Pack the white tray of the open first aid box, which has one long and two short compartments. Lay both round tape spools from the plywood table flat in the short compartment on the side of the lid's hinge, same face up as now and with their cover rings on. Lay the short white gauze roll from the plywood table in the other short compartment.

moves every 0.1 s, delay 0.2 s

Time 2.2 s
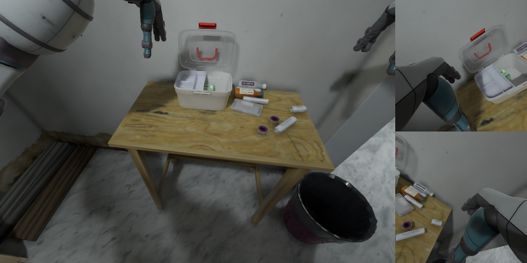C548 R617544362500600501515499599119t521486652i530630654m506630655e648475227 L463548396500600500486500401119t522514652i530370654m506370654e375552318

hold
Lm500502500
Li497500500m500524498
Li494500500m500554482
Li493500499m502568454
Li495500499m503550448
Lm502523461
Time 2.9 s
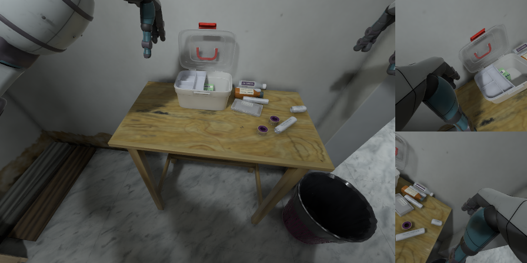C548 R617544362500600501515499599119t521486652i530630654m506630655e648475227 L463548396500600500486500401097t522514652i525371653m506423637e375552318

Li499500500
Lm500502492
Lm500500494
hold
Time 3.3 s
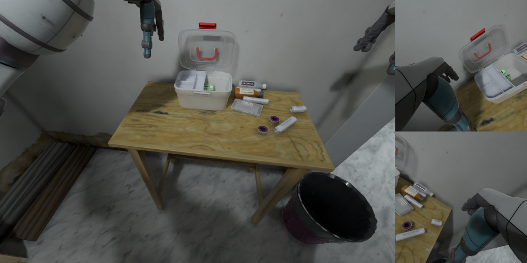C548 R617544362500600501515499599119t521486652i530630654m506630655e648475227 L463548396500600500486500401086t522514652i522370653m508446597e375552318

hold
hold
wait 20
R509494499 L509504497500501500500t500498501i499508502
R520487497 L520509493500502500500t500495502i499512502
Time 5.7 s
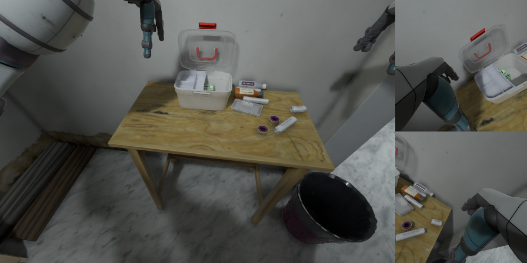C548 R617544362500600501515499599119t521486652i530630654m506630655e648475227 L463548396500600500486500401086t522514652i522371653m508445593e375552318

R532480496 L533515489501503500500t500492501i500514501
R540476495 L541519486501504500500t500490501i500512500
R543473494 L547522484501506500500t500489500i500511500
R541474494 L548523484501506500500t500489500i500510500e522511510
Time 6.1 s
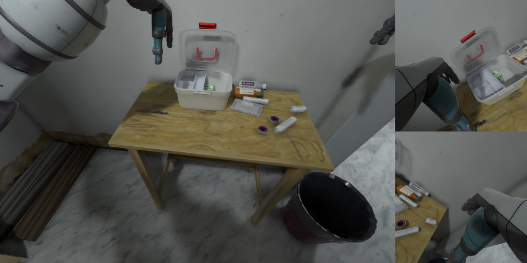C548 R630536360500600501515499599119t521486652i530630654m506630655e651478222 L476554392500600501482501402070t522506653i522386655m508445593e381556321

R532480496 L548523483501507499500t500489500i500511500e523511510
R522485498 L548522483501507499500t500489500i500511500e523513509
R511492499 L548524483500507499500t500489500i500505500e527515509
L548523484501507499500t500489500i500505500e528514509
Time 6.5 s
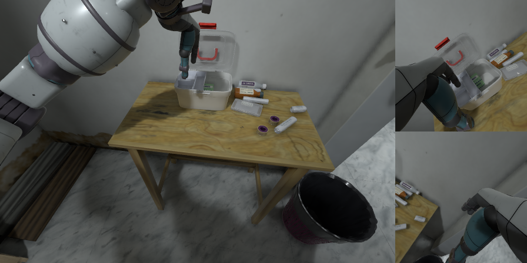C548 R644527358500600501515499599119t521486652i530630654m506630655e653481219 L497564384501600502472502404050t522492653i521399655m508445593e391561325

L548524484501507499500t500490500i500504500e528515508
L547524484501507499500t499500500e529514507
R500500500 L548523483501507499500t500497500i501508500m500500498e530514506
L548523483501507499500t500499500i500501500m501500500e530515505
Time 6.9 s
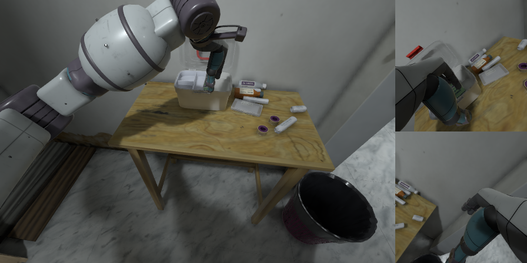C548 R644526358500600501515499599119t521486652i530630654m506630655e653481218 L517574377502600503463503407036t522481653i522405655m508445593e404567329

L547525483501507499500t500496500m500500501e532515504
L547525484501506499500t500497500m500500501e532514504
L547525484501506499500e533514503
L546525484501506500500e533514501
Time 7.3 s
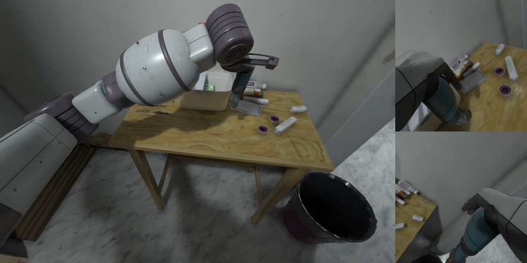C548 R645526358500600501515499599119t521486652i530630654m506630655e653481218 L538584370503600504454505412034t521480653i522406655m508445593e418573331

L544525485501506499500e531513499
L540525487501505499500e528513498
L529521490501503499500e521512498
L518516493e513509498
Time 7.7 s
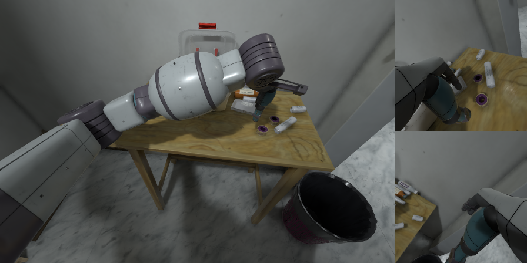C548 R645526358500600501515499599119t521486652i530630654m506630655e653481218 L557596364503600505446506416033t521479653i522406655m508445593e432579331

L509509497
hold
hold
L499500500
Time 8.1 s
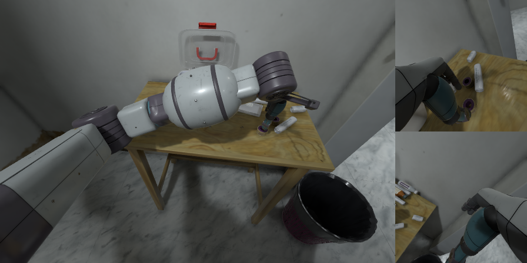C548 R645526358500600501515499599119t521486652i530630654m506630655e653481218 L562600362504600506446507416033t521479653i522406655m508445593e435581330

hold
L500500500500501500500
L499504501
L498513503
L498521504
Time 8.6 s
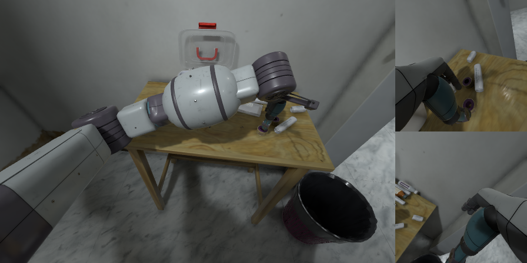C548 R644526358500600501515499599119t521486652i530630654m506630655e653481218 L562600362504600506445507417033t521479653i522406655m508445593e435581330

L498525505
L499524503
L500520501
L500512500e497503498
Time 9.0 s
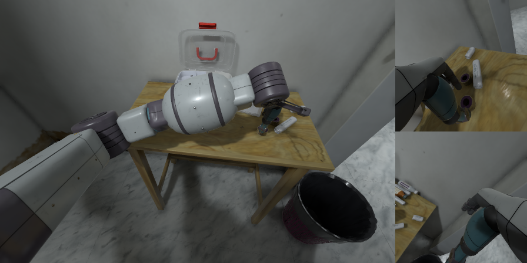C548 R645526358500600501515499599119t521486652i530630654m506630655e653481218 L561609363504600505445506417033t521479653i522406655m508445593e433586327

L500506500
hold
hold
Lt500496500i500503500
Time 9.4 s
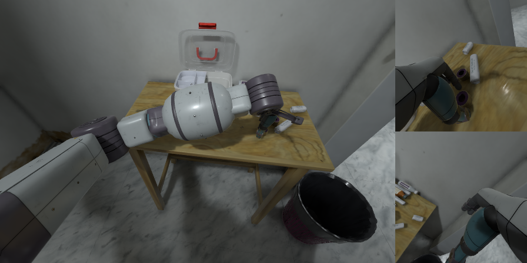C548 R645526358500600501515499599119t521486652i530630654m506630655e653481218 L561614364504600506445507417033t521479653i522406655m508445593e433587327

Lt500495500i500505500
Lt500495500i500505500
Lt500496500i500505500
Lt500496500i501505500
Lt500496500i501505500
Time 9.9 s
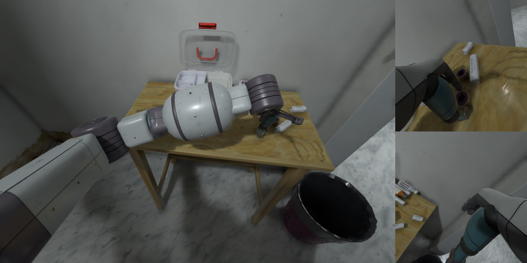C548 R645526358500600501515499599119t521486652i530630654m506630655e653481218 L561614364504600506445507417026t522474653i522410655m508445593e433587327

Lt500495500i501505500
Lt500497499i500504499
Lt500492498i500508498m500500496
Lt501489497i501511497
Lm500500496
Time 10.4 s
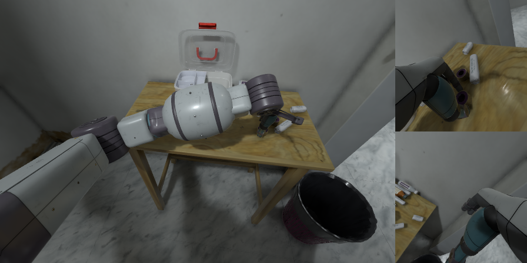C548 R645526358500600501515499599119t521486652i530630654m506630655e653481218 L561614364504600506445507417022t522472654i523413655m508445593e433587327

Lt501488498i502511498m500500496
Lm500500496
Lm500500496
Lm500500496
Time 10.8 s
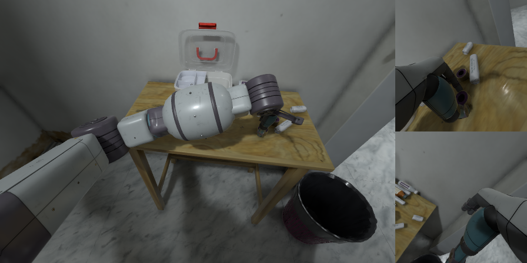C548 R645526358500600501515499599119t521486652i530630654m506630655e653481218 L561614364504600506445507417021t522471653i523414654m508445587e433587327

L499494500
L499484500m500500496
L497470503500502500500
L492459507501504499500m500499497
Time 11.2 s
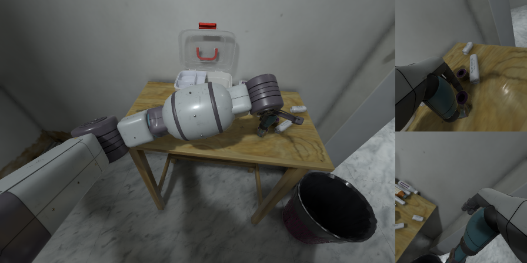C548 R645526358500600501515499599119t521486652i530630654m506630655e653481218 L561612363504600506445507417021t522470653i523414655m509445583e433586328

L484454514501507499500e483475509
L476457520501508498500e474475507
L468462527502509498500e468478503
L464469531502509498500e464484499
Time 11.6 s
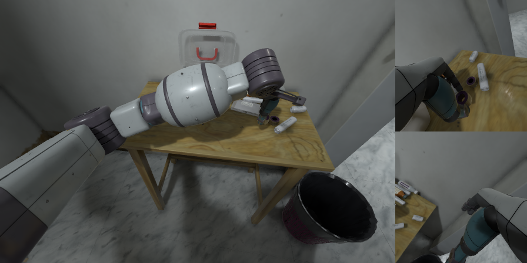C548 R645526358500600501515499599119t521486652i530630654m506630655e653481218 L556595368506600507439509421021t522470653i523414655m509444579e426577331

L461476535501510497500e464487497
L460482536501510497500e463491494
L459485537502510497500
L458488537502510497500
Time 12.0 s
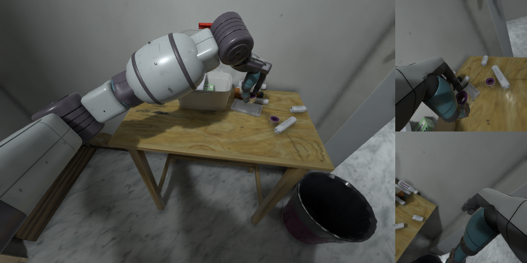C548 R645526358500600501515499599119t521486652i530630654m506630655e653481218 L541582381510599508429513431021t522470653i523414655m509444579e411571330

L457493537502510497500
L457496537502511497500
L457498538502510498500
L457499538502510498500
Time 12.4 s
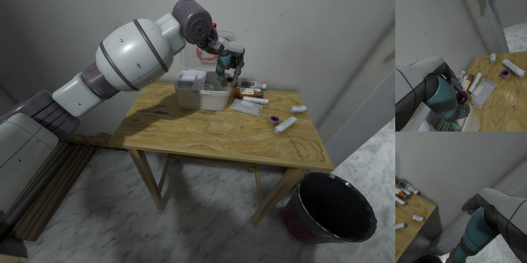C548 R644526358500600501515499599119t521486652i530630654m506630655e653481218 L523578397516598509420518443021t522470653i523414655m509444579e400569327

L458502537502510498500e490496497
L457504538502509498500
L459506537502508498500
L461508535501507498500
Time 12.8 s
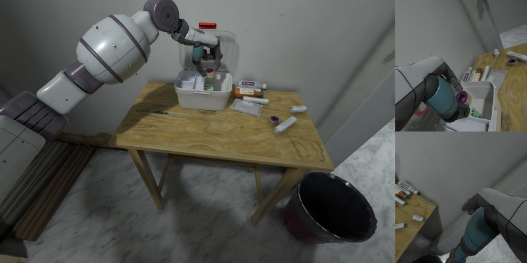C548 R644526358500600501515499599119t521486652i530630654m506630655e653481218 L505578414520597509413522457021t522470653i523414655m509444579e395568325

L468510529501506499500
L477511520501504500500
L488509511
L495504504
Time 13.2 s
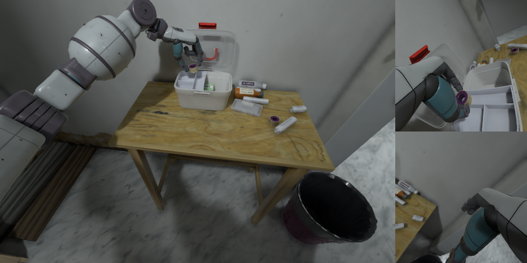C548 R645526358500600501515499599119t521486652i530630654m506630655e653481218 L490581427524597508409526466021t522470653i523414655m509444579e398568326

hold
hold
hold
L501501500
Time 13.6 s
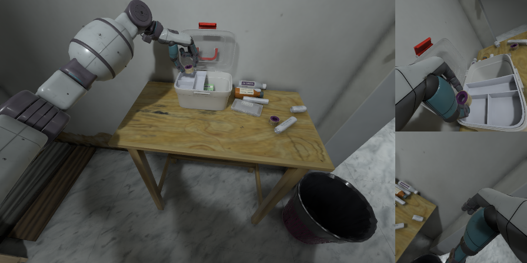C548 R645526358500600501515499599119t521486652i530630654m506630655e653481218 L488583429524597509409525467021t522470653i523414655m509444579e398569326

L501503500
L501505500t502489498i501511498m500500499
L501505500
L501505500
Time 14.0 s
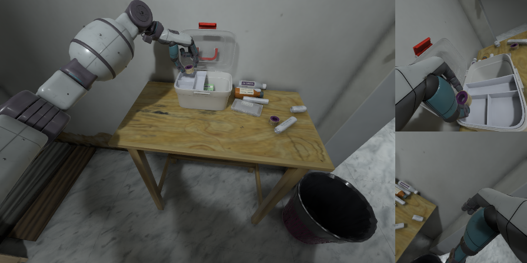C548 R645526358500600501515499599119t521486652i530630654m506630655e653481218 L488584429524597509409525467021t522470653i523414655m509444579e398569326

L501505500
L500505500
L500505501
L500505501
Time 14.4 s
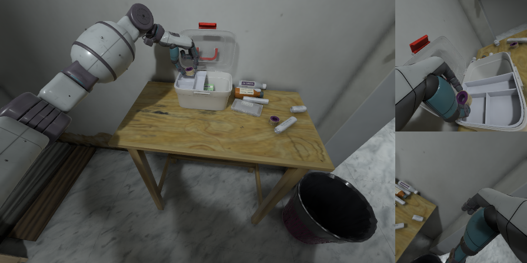C548 R645526358500600501515499599119t521486652i530630654m506630655e653481218 L489586429524597509409525467021t523471653i523414655m509444578e398570326

L501505500
L500505500
L501505501e499500499
L501504501e499499500
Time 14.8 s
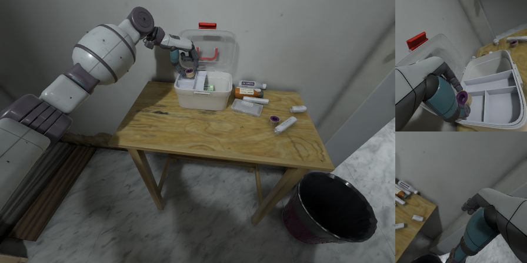C548 R645526358500600501515499599119t521486652i530630654m506630655e653481218 L489588429524597509409525467021t523471653i523414655m509444578e398571325

L501504501
L501504501
L502505501
L501504501
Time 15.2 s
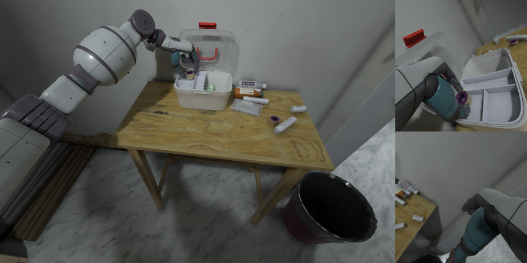C548 R645526358500600501515499599119t521486652i530630654m506630655e653481218 L489590430524597509409525467021t523471653i523414655m509444578e398571325

hold
L500500500
hold
hold
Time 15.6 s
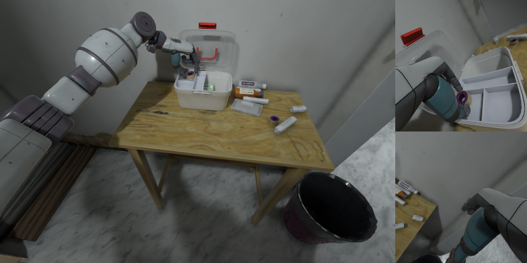C548 R645526358500600501515499599119t521486652i530630654m506630655e653481218 L489591430524597509409525467021t523471653i523414655m509444578e399572325

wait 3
Lt500494499i501506499
Lt500499500i500501500
Lt500501500i500499500
hold
Lt500501500i500499500
Lt500501500i500499500
Lt500502500i499498500
hold
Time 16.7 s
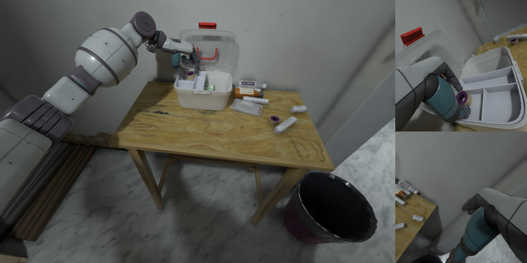C548 R645526358500600501515499599119t521486652i530630654m506630655e653481218 L489591430524597509409525467025t523473653i522412655m509444578e399572325

Lt500501500i500499500m500501503
Lt499500500m500501508
L500499500t499502500i500498500m500502509
L500497500m500501509
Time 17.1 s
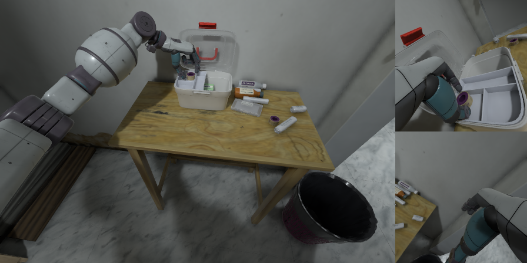C548 R645526358500600501515499599119t521486652i530630654m506630655e653481218 L489591430524597509409525467026t522474653i522410655m509445581e399571325

L500492500m500500507
L501483499
L508476495t500502500i500498500
L522474487500498501500t500503500i500497500m500500502
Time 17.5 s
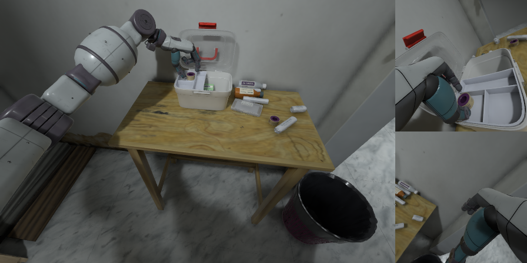C548 R645526358500600501515499599119t521486652i530630654m506630655e653481218 L490587430524597509409525467028t522476653i522408655m509446591e399570326

L535478478499497502500m500500501
L543484473498497503500t500501500e506492505
L547492472498496503500
L548497471498496503500
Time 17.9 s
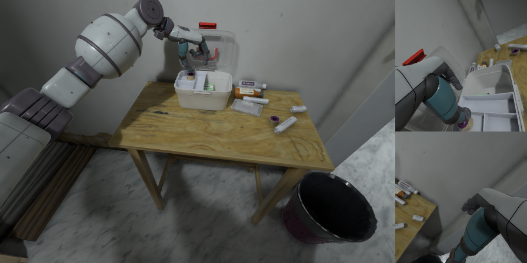C548 R644526358500600501515499599119t521486652i530630654m506630655e653481218 L503578422521597508410522463032t522478653i522406655m509446593e401567328

L548501471498496503500
L548503471498496504500
L547505471498495504500e521497507
L548506471498495503500e523497507
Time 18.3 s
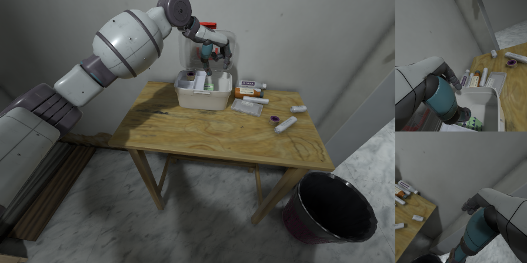C548 R645526358500600501515499599119t521486652i530630654m506630655e653481218 L523578409515599506411516457032t522478653i522405655m509446593e408566330

L547508471498496503500e526499507
L547510472498496504500e530500507
L547511472498495504500e533500507
L546514472498495503500e533502505
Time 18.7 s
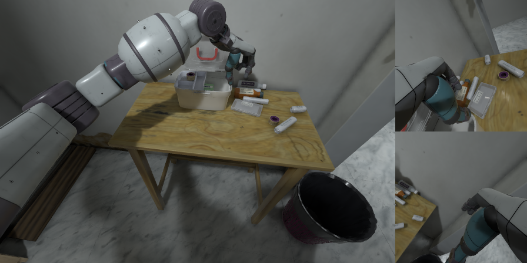C548 R645526358500600501515499599119t521486652i530630654m506630655e653481218 L543582397509600504414510450032t522478653i522405655m509446593e419565334

L545517472499496503500
L545519473499496503500
L543522475498496503500
L538526478498497503500
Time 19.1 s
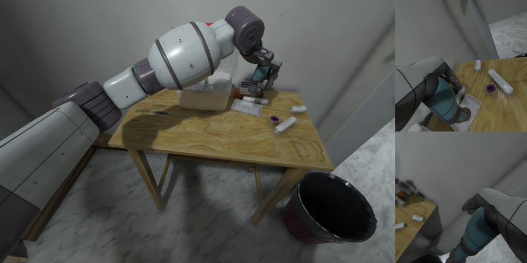C548 R645526358500600501515499599119t521486652i530630654m506630655e653481218 L562589385504600502417504444032t522478653i522405655m509446593e435567335

L529527483499498502500e524508498
L517524489500498501500
L507517495
L502509498
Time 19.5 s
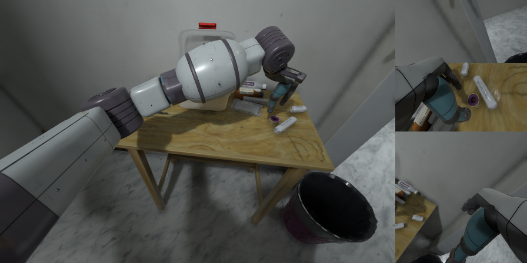C548 R645526358500600501515499599119t521486652i530630654m506630655e653481218 L575599377500600500420500441032t522478653i522405655m509446593e445571334

hold
hold
hold
hold
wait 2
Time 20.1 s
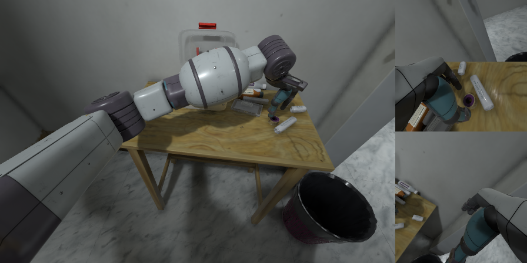C548 R645526358500600501515499599119t521486652i530630654m506630655e653481218 L575602377500600500420500440032t522478653i522405655m509446593e446572334

hold
L502507502
L504515503
L505521503499500501500
L504521503
L503519501
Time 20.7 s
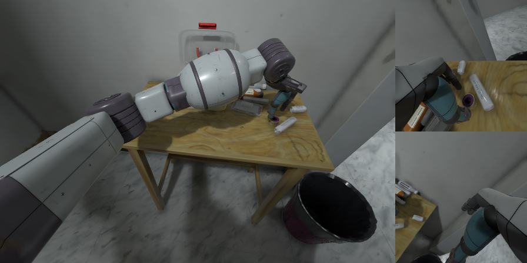C548 R645526358500600501515499599119t521486652i530630654m506630655e653481218 L576606377500600500420500440032t522478653i522405655m509446593e447574333

L501515500
L500508500
hold
hold
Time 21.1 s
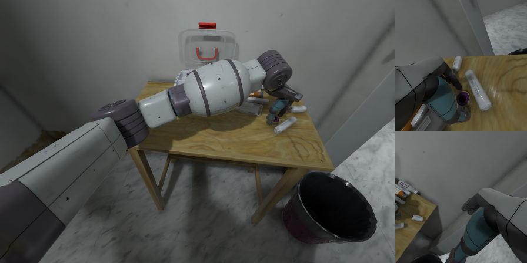C548 R645526358500600501515499599119t521486652i530630654m506630655e653481218 L577613378499600500420499440032t522478653i522405655m509446593e448577332

Lt500498500i500503500
Lt500494500i500506500
hold
Li500506500
Lt500496500i501506500
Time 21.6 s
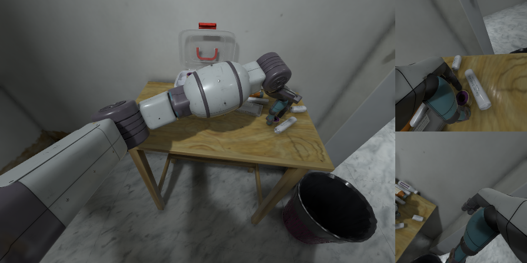C548 R645526358500600501515499599119t521486652i530630654m506630655e653481218 L577613378499600500420499440026t522474653i522410655m509446593e448578332

Lt500496500i501506500
Li500503500
Lt500497499i500505499
Lt500492498i501509498m500500497
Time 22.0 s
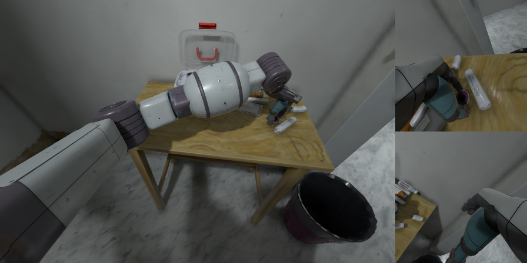C548 R645526358500600501515499599119t521486652i530630654m506630655e653481218 L577613378499600500420499440021t522472654i523414655m509446593e448578332

Lt501489497i502513497m500501496
hold
Lt501488498i502513497m500500496
Lm500500496
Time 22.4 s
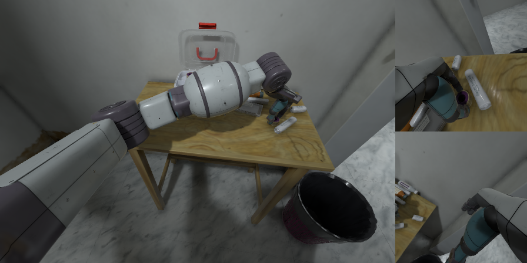C548 R645526358500600501515499599119t521486652i530630654m506630655e653481218 L577613378499600500420499440020t522471653i523415655m509447589e448578332

Lm500500496
Lm500500496
hold
Lm500500496
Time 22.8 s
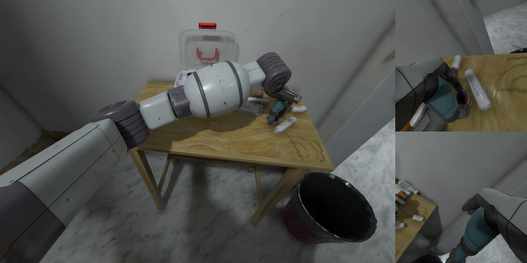C548 R645526358500600501515499599119t521486652i530630654m506630655e653481218 L577613378499600500420499440020t522471653i523416655m509447585e448578332

hold
L501500500m500499497
hold
hold
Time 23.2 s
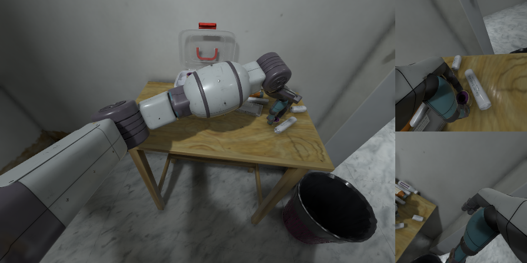C548 R645526358500600501515499599119t521486652i530630654m506630655e653481218 L577613378499600500420499440020t522471653i523416655m509446581e448578332

Lm500498499
hold
L500495500
L499485500e499490504
L496472502500498500500e497484506
L491461505499494500500e496479508
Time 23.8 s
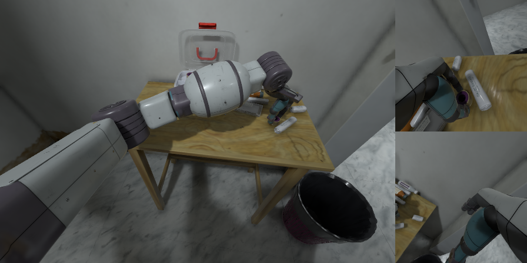C548 R645526358500600501515499599119t521486652i530630654m506630655e653481218 L577611378499600500420499440021t522471653i523416655m509444579e448576332

L483457508498491501500
L473457513498489501500
L465463517497488501500
L460470520497487501500
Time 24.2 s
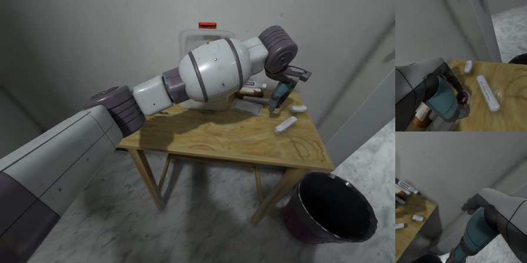C548 R644526358500600501515499599119t521486652i530630654m506630655e653481218 L570593381499600498427498431021t522471653i523416655m509444579e444567335

L457477521497487502500e476484503
L455481522498486502500e474485502
L453485523498486502500e474489500
L452489523497486502500e475491499
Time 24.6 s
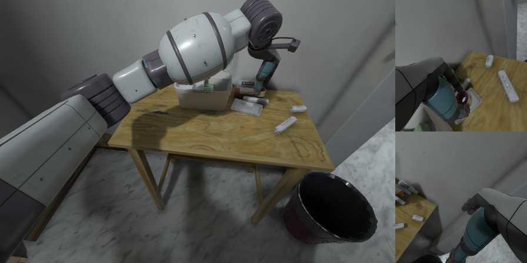C548 R645526358500600501515499599119t521486652i530630654m506630655e653481218 L552582390498600494442494418021t522471653i523416655m509444579e434561337

L452491524497486502500e475493498
L452494524497485502500e476493498
L452496524497485502500e477494497
L451497524497485502500e477494496
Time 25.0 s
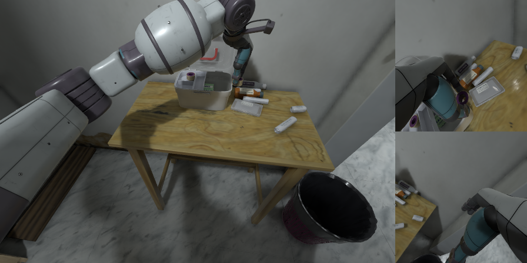C548 R644526358500600501515499599119t521486652i530630654m506630655e653481218 L531578400498599489461489408021t522471653i523416655m509444579e423558336

L451500523498486501500e478496496
L451501523498486501500e479497496
L451503524498487502500e481497496
L452505524498488502500e482496496
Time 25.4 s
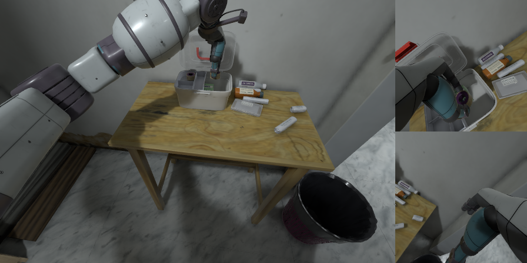C548 R645526358500600501515499599119t521486652i530630654m506630655e653481218 L510578410500599485482485403021t522471653i523416655m509444579e413556334

L453507523498488502500
L456508521498489501500
L464509517499492501500
L474510512499495501500
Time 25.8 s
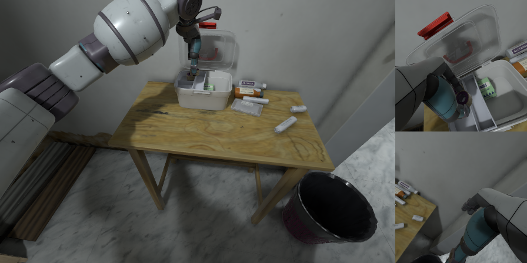C548 R645526358500600501515499599119t521486652i530630654m506630655e653481218 L490580420501598481500481402021t522471653i523416655m509444579e406555332

L485509507
hold
hold
L501499500
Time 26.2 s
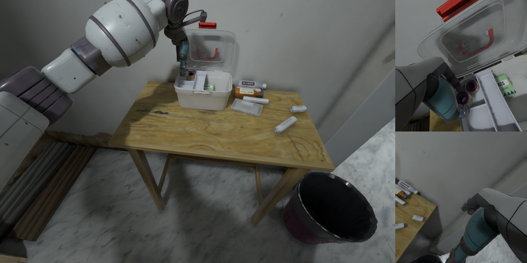C548 R644526358500600501515499599119t521486652i530630654m506630655e653481218 L483584423501598480504480402021t522471653i523416655m509444579e403557331

hold
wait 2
L500502501
L500504501t502488498
L500505501
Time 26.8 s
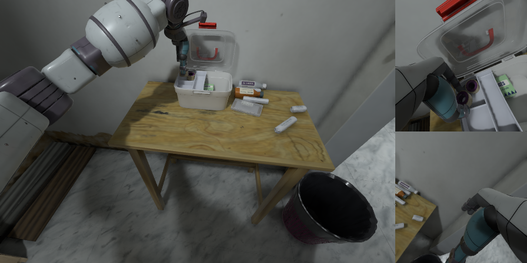C548 R644526358500600501515499599119t521486652i530630654m506630655e653481218 L483584423501598480504480402021t522471653i523416655m509444579e404557331

L500505500501500500500
L500505500
L500505501
L500504501
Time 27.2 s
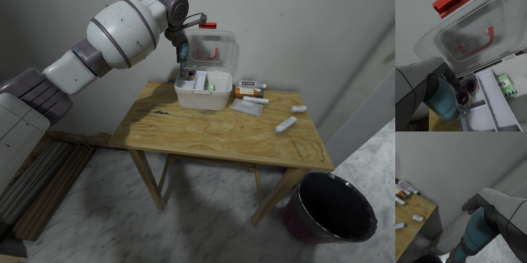C548 R645526358500600501515499599119t521486652i530630654m506630655e653481218 L483586424501598481504481402021t523471653i523416655m509444579e403558331

L500505501
L500505501e499498500
L500505500
L500504500
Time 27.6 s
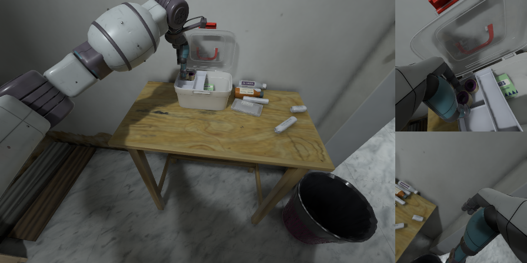C548 R645526358500600501515499599119t521486652i530630654m506630655e653481218 L483588424501598481504481402021t523471653i523416655m509444579e403558331

L500505500
L500505500
L500505500
L500503500
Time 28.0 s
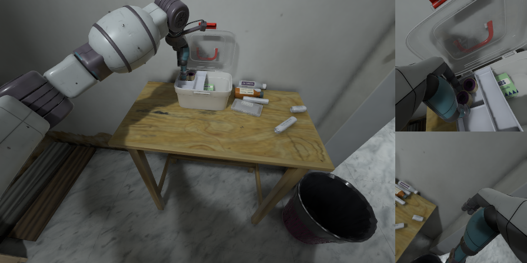C548 R645526358500600501515499599119t521486652i530630654m506630655e653481218 L483590424501598481504481402021t523471653i523416655m509444579e403559331

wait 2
L500501500t500494499i500506499
Lt500501500i500501500
Li500499500
Lt500501500
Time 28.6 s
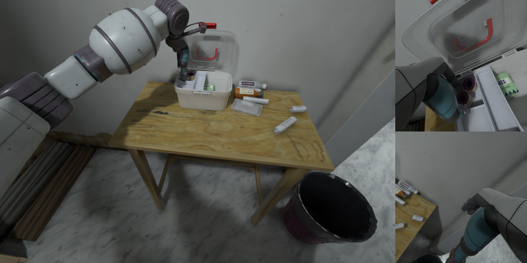C548 R645526358500600501515499599119t521486652i530630654m506630655e653481218 L483591424501598481504481402021t523471653i522415655m509444579e403559330

Li500499500
Lt500501500i500499500
Lt500502500i500498500
hold
L500499499t501504500i500497500
L500498499t500505500i499494500m500501505
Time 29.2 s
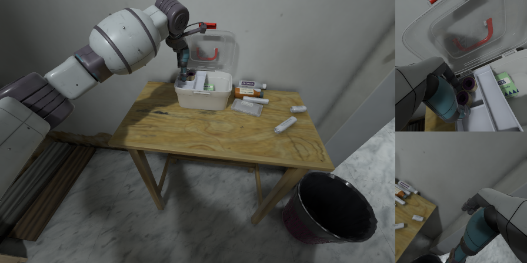C548 R645526358500600501515499599119t521486652i530630654m506630655e653481218 L483591424501598481504481402025t522473653i523413655m509444579e403559330

L500491499t499504500m500500507
L500483499t499500500i500498500m500500507
L507474498t499497500i500502500m500500507
L518467496501499500500m500501506
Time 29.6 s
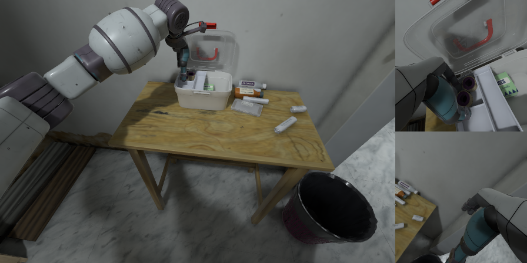C548 R645526358500600501515499599119t521486652i530630654m506630655e653481218 L483588424501598481504481402032t522478653i522407655m509444584e403558331

L531468493502499500500m500501505
L542477490502499500500e525487510
L549487489502499500500m500500502e530491510
L551494488502499500500t500499500e533496509
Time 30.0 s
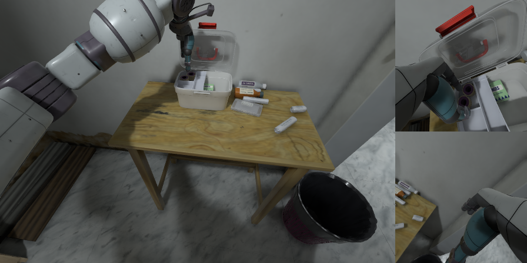C548 R644526358500600501515499599119t521486652i530630654m506630655e653481219 L492576422502599483505483402027t522475653i522410655m509445591e411553334

L552500487503499500500m500500501e533500507
L552503487503499500500e534501506
L552505487503499500500e535502505
L551507488503499500500e535502504
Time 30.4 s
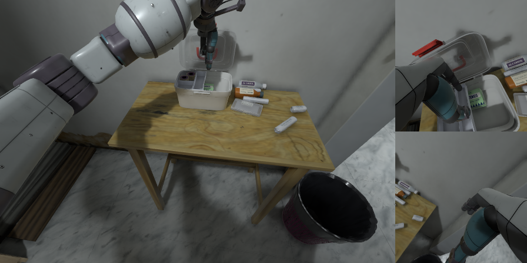C548 R645526358500600501515499599119t521486652i530630654m506630655e653481218 L514574416502599487507487401026t522474653i522410655m509445592e425552337

L551509488503499499500e535503502
L551510488503499499500e536504501
L551512487503499500500e538504500
L550512487504499500500e538504499
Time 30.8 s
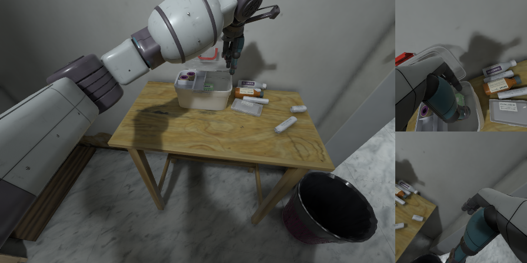C548 R645526358500600501515499599119t521486652i530630654m506630655e653481218 L536577411503600491509491401026t522474653i522410655m509445593e441553338

L550512488504499499500e538504497
L550514488503499499500e540504495
L550514488503499499500e541503494
L551515488504499499500e542502493
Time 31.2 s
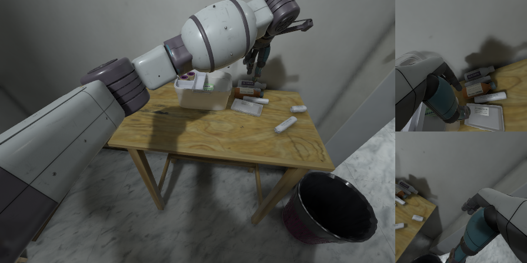C548 R645526358500600501515499599119t521486652i530630654m506630655e653481218 L558583406503600495510495401026t522474653i522410655m509445593e458554337

L550516488504499500500e540496492
L549517487503499500500e538483493
L549517488503499499500e538473493
L548518488503499499500e540471490
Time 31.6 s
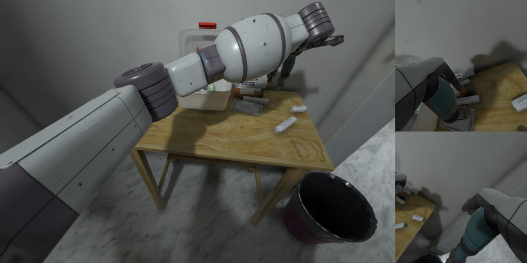C548 R645526358500600501515499599119t521486652i530630654m506630655e653481218 L580589401503600500512499401026t522474653i522410655m509445593e476551334

L546518489503499499500e542480486
L543519490503500499500e543495483
L536519491502500499500e535506482
L525516494e526507486
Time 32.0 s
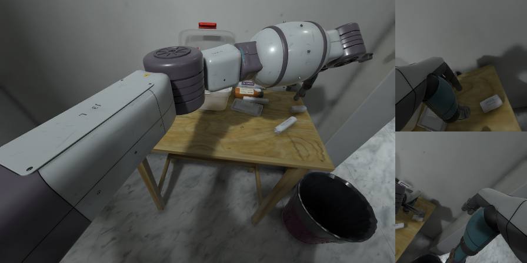C548 R644526358500600501515499599119t521486652i530630654m506630655e653481219 L600597396504600504513503401026t522474653i522410655m509445593e494543327

L513511497
L505504499
hold
hold
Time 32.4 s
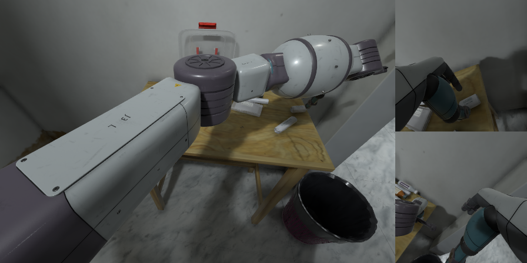C548 R645526358500600501515499599119t521486652i530630654m506630655e653481218 L609603393504600505513504401026t522474653i522410655m509445593e502545323

hold
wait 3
L499501501
hold
hold
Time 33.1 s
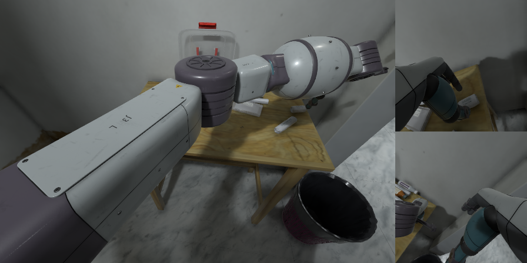C548 R645526358500600501515499599119t521486652i530630654m506630655e653481218 L610603394504600505513505401026t522474653i522410655m509445593e502546323

hold
L500507501500501500500
L500514503501502500500
L499520504501502500500
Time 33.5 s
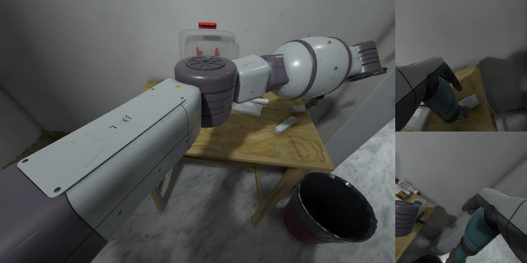C548 R644526358500600501515499599119t521486652i530630654m506630655e653481218 L609603394504600505513505401026t522474653i522410655m509445593e502546323

L500521503
L500518502
L500513500
L500508499
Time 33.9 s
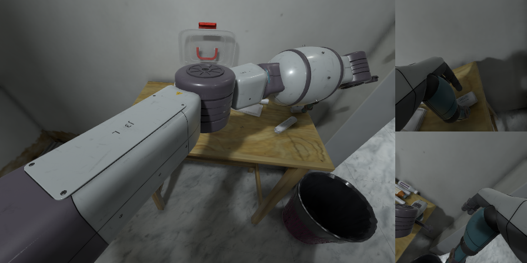C548 R645526358500600501515499599119t521486652i530630654m506630655e653481218 L609611395504600506511505401026t522474653i522410655m509445593e502551322

hold
L500500500
Lt499498500i500503500
Lt500495500i501506500
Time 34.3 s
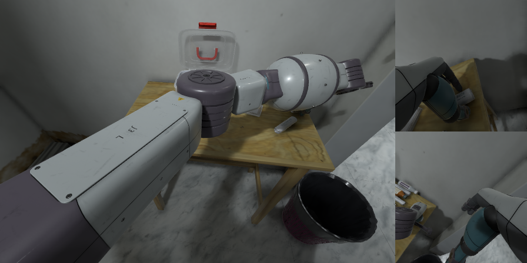C548 R645526358500600501515499599119t521486652i530630654m506630655e653481218 L609614395504600506511506401026t522474653i522410655m509445593e502552322

Lt500492500i501506500
Lt500495500i501506500
Lt499496500i500506500
Lt499496500i500505500
Lt500496500
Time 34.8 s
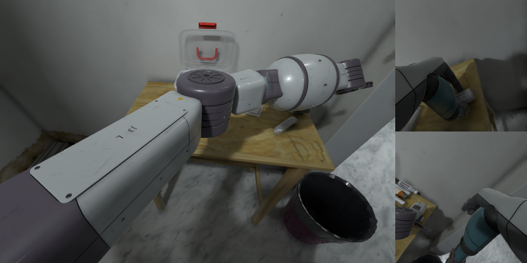C548 R645526358500600501515499599119t521486652i530630654m506630655e653481218 L609614395504600506511506401016t522467653i523417655m509445593e502552322

Lt500498499i500504499
Lt501498499i501504499m500500498
Lm500500497
Lm500500496
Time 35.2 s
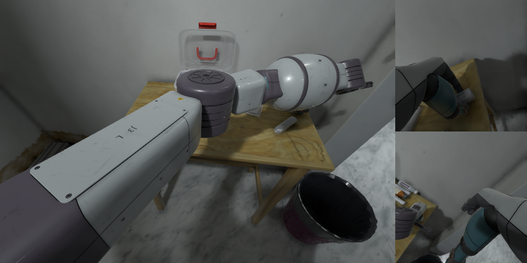C548 R644526358500600501515499599119t521486652i530630654m506630655e653481218 L609614395504600506511506401011t521464653i523421655m509445593e502552322

Lt500499500
hold
hold
hold
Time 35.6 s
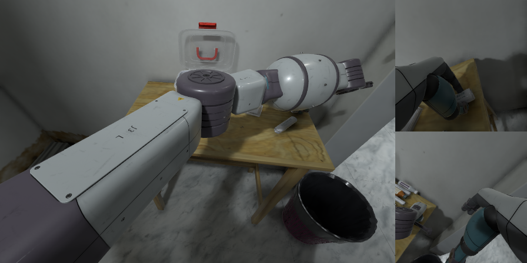C548 R644526358500600501515499599119t521486652i530630654m506630655e653481218 L609614395504600506511506401009t522464653i524423654m509445589e502552322

hold
L501500500
hold
hold
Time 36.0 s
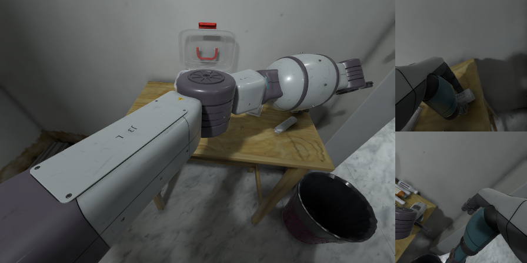C548 R645526358500600501515499599119t521486652i530630654m506630655e653481218 L609614395504600506511506401009t522464653i524423654m509445588e502552322

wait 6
L500498500
L499489500
L497478500e494487505
L488466501500499500500e485480511
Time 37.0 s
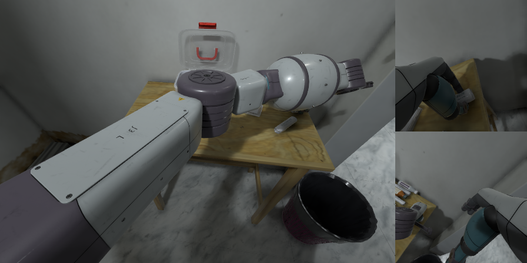C548 R645526358500600501515499599119t521486652i530630654m506630655e653481218 L609614395504600506511505401009t522463653i524423654m509445588e502551322

L476460503500497500500e475478516
L464462504499495500500e465481519
L455468505499495500500e457485520
L450474506499494500500e455488519
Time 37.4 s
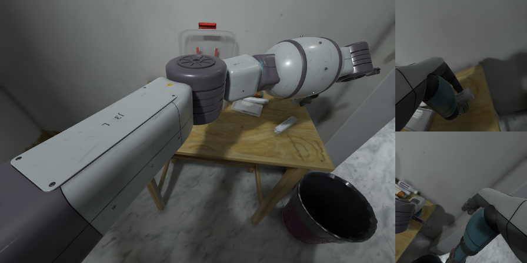C548 R645526358500600501515499599119t521486652i530630654m506630655e653481218 L603599396505600507514506401009t522463653i524423654m509445588e492543329

L448477506499494501500e455489516
L446482505499494501500e455493514
L445484506499493501500e454493511
L444487507499493500500e454495509
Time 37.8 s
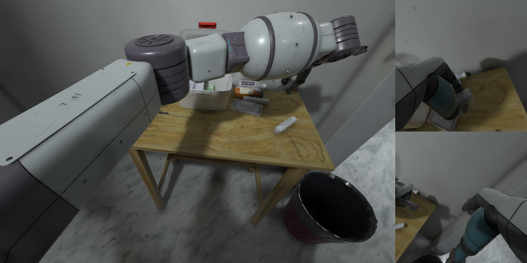C548 R645526358500600501515499599119t521486652i530630654m506630655e653481218 L582588398504600507522506403009t522463653i524423654m509445588e471538336

L444489507499493500500e454496507
L444491506499493501500e456497505
L444492506499493501500e456497503
L444494506499493501500e456498501
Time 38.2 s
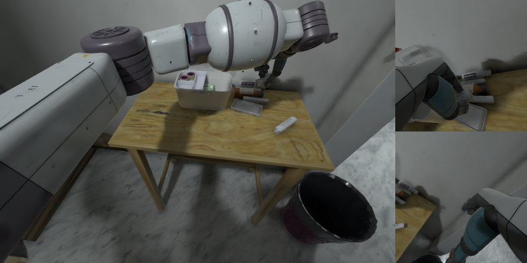C548 R644526358500600501515499599119t521486652i530630654m506630655e653481218 L558582401504600507532506405009t522463653i524423654m509445588e451537339

L443496506499493501500e456499499
L443497506499493501500e456499497
L443498506499493500500e457500496
L443499506499493500500e457501494
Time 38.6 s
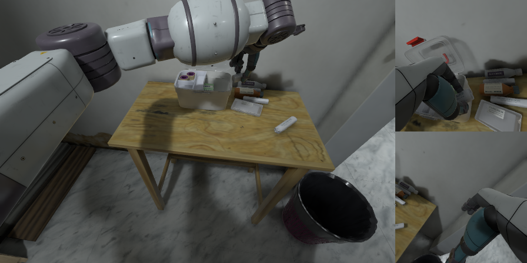C548 R645526358500600501515499599119t521486652i530630654m506630655e653481218 L534580403503600507541506409009t522463653i524423654m509445588e432536339

L444500506499494501500e458501492
L445501507499494501500e460501491
L445504506500494500500e459502489
L447508505500495500500e461504488
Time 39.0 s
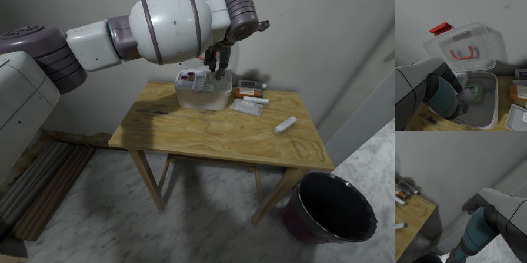C548 R645526358500600501515499599119t521486652i530630654m506630655e653481218 L510579406502600507549505413009t522463653i524423654m509445588e413537336

L452510505499496501500e466504488
L465513504499497501500e476506491
L479513503500498500500e485506494
L491509501
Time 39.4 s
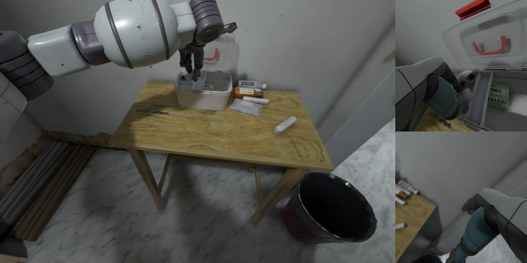C548 R645526358500600501515499599119t521486652i530630654m506630655e653481218 L488583409502600507555505417009t522463653i524423654m509445588e399539332

L498503500
hold
hold
L500501500
L499503500500499500500
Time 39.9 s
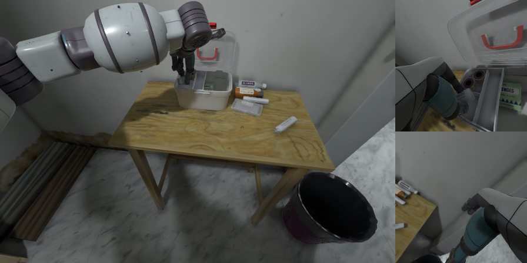C548 R644526358500600501515499599119t521486652i530630654m506630655e653481218 L485586409502600507556505418009t522463653i524423654m509445588e396540331

L499505500
L500506500
L500506500
L500505499
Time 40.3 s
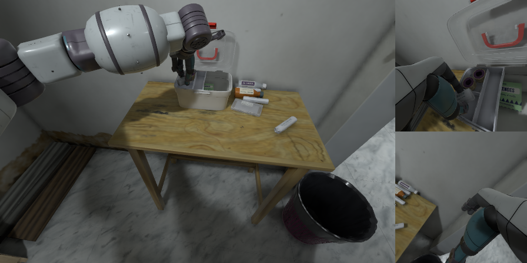C548 R645526358500600501515499599119t521486652i530630654m506630655e653481218 L484587409502600507557505418009t522463653i524423654m509445588e396541331

L500505499
L500506500
L500506500
L500506500
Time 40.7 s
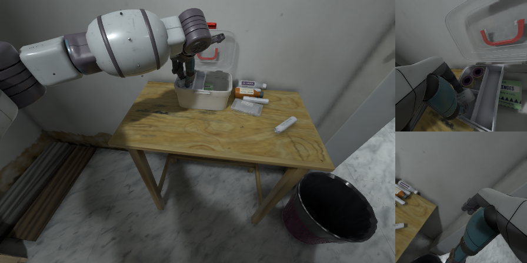C548 R645526358500600501515499599119t521486652i530630654m506630655e653481218 L484590409502600507557505418009t522463653i524423654m509445588e396542331

L500506500
L500506500
L500504500
hold
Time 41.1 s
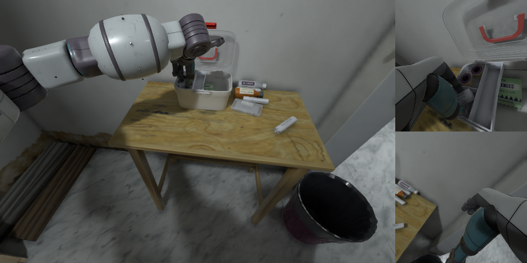C548 R645526358500600501515499599119t521486652i530630654m506630655e653481218 L484592409501600507557505418009t522463653i524423654m509445588e396544330

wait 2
Lt500501500i500499500m500500501
Lt500503500i499495500m500500502
Lt500505500i499493500m500501504
Lm500500503
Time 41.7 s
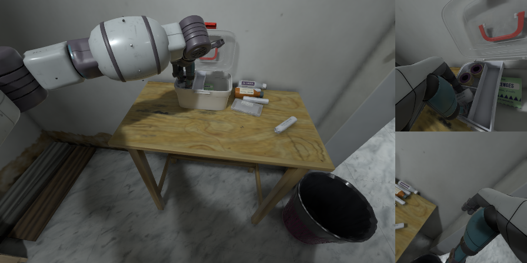C548 R645526358500600501515499599119t521486652i530630654m506630655e653481218 L484593409502600507557505418011t522464653i524422654m509445589e396544330

Lm500500502
Li499498501
L500497501i499498501
L500492500t499501501i499498501
L499484499i500498500e500489501
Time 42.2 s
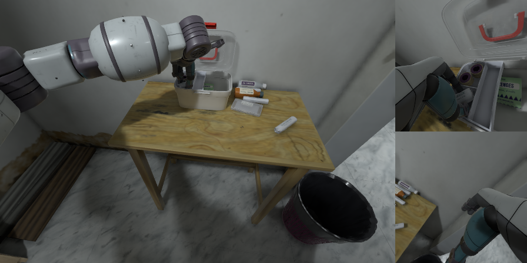C548 R645526358500600501515499599119t521486652i530630654m506630655e653481218 L484593409502600507557505418016t522468653i523417655m509446592e396544330

L496477497t500501501
L486470490499503501500t500505500i499495500
L475467480498506501500t500508500i499493500
L466468474497509501500t500511500i499490500e459484479
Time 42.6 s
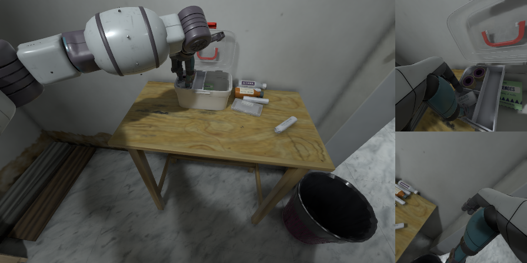C548 R644526358500600501515499599119t521486652i530630654m506630655e653481218 L483585408501600507557505418019t521469654i523415655m509446592e393539329

L462473470496510501500t500509500i499492500e456485475
L462476470496510501500e457488473
L464482472496509501500e459492472
L471486478497506501500
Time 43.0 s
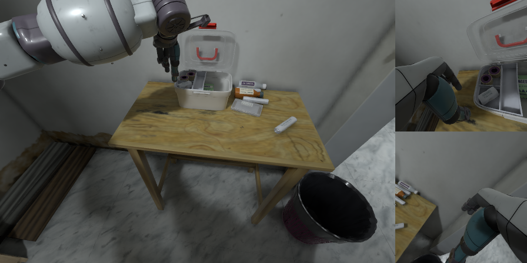C548 R645526358500600501515499599119t521486652i530630654m506630655e653481218 L469572397500600504545503411035t521480654i521404655m509446592e375534320

L480491484498504500500
L490496492
hold
L500500500
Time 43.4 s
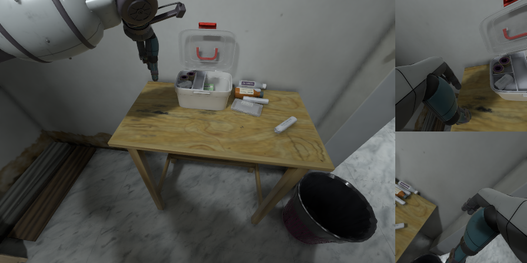C548 R644526358500600501515499599119t521486652i530630654m506630655e653481218 L458567388500600501538501407037t521481654i521403655m509446592e365532312

hold
L500500500
hold
hold
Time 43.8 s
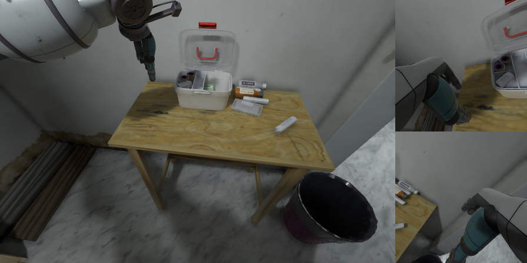C548 R644526358500600501515499599119t521486652i530630654m506630655e653481218 L457566388500600500538500407037t521481654i521403655m509446592e365532312

hold
hold
hold
hold
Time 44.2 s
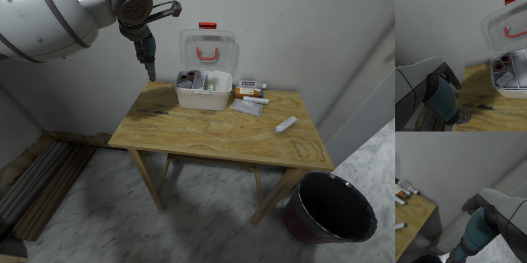C548 R645526358500600501515499599119t521486652i530630654m506630655e653481218 L457566388500600500538500407037t521481654i521403655m509446592e365532312

hold
hold
hold
hold
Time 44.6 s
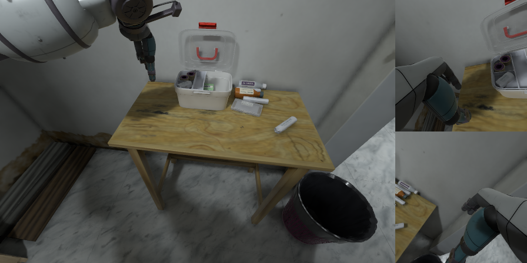C548 R645526358500600501515499599119t521486652i530630654m506630655e653481218 L457566388500600500538500407037t521481654i521403655m509446592e365532312

L500500500
done
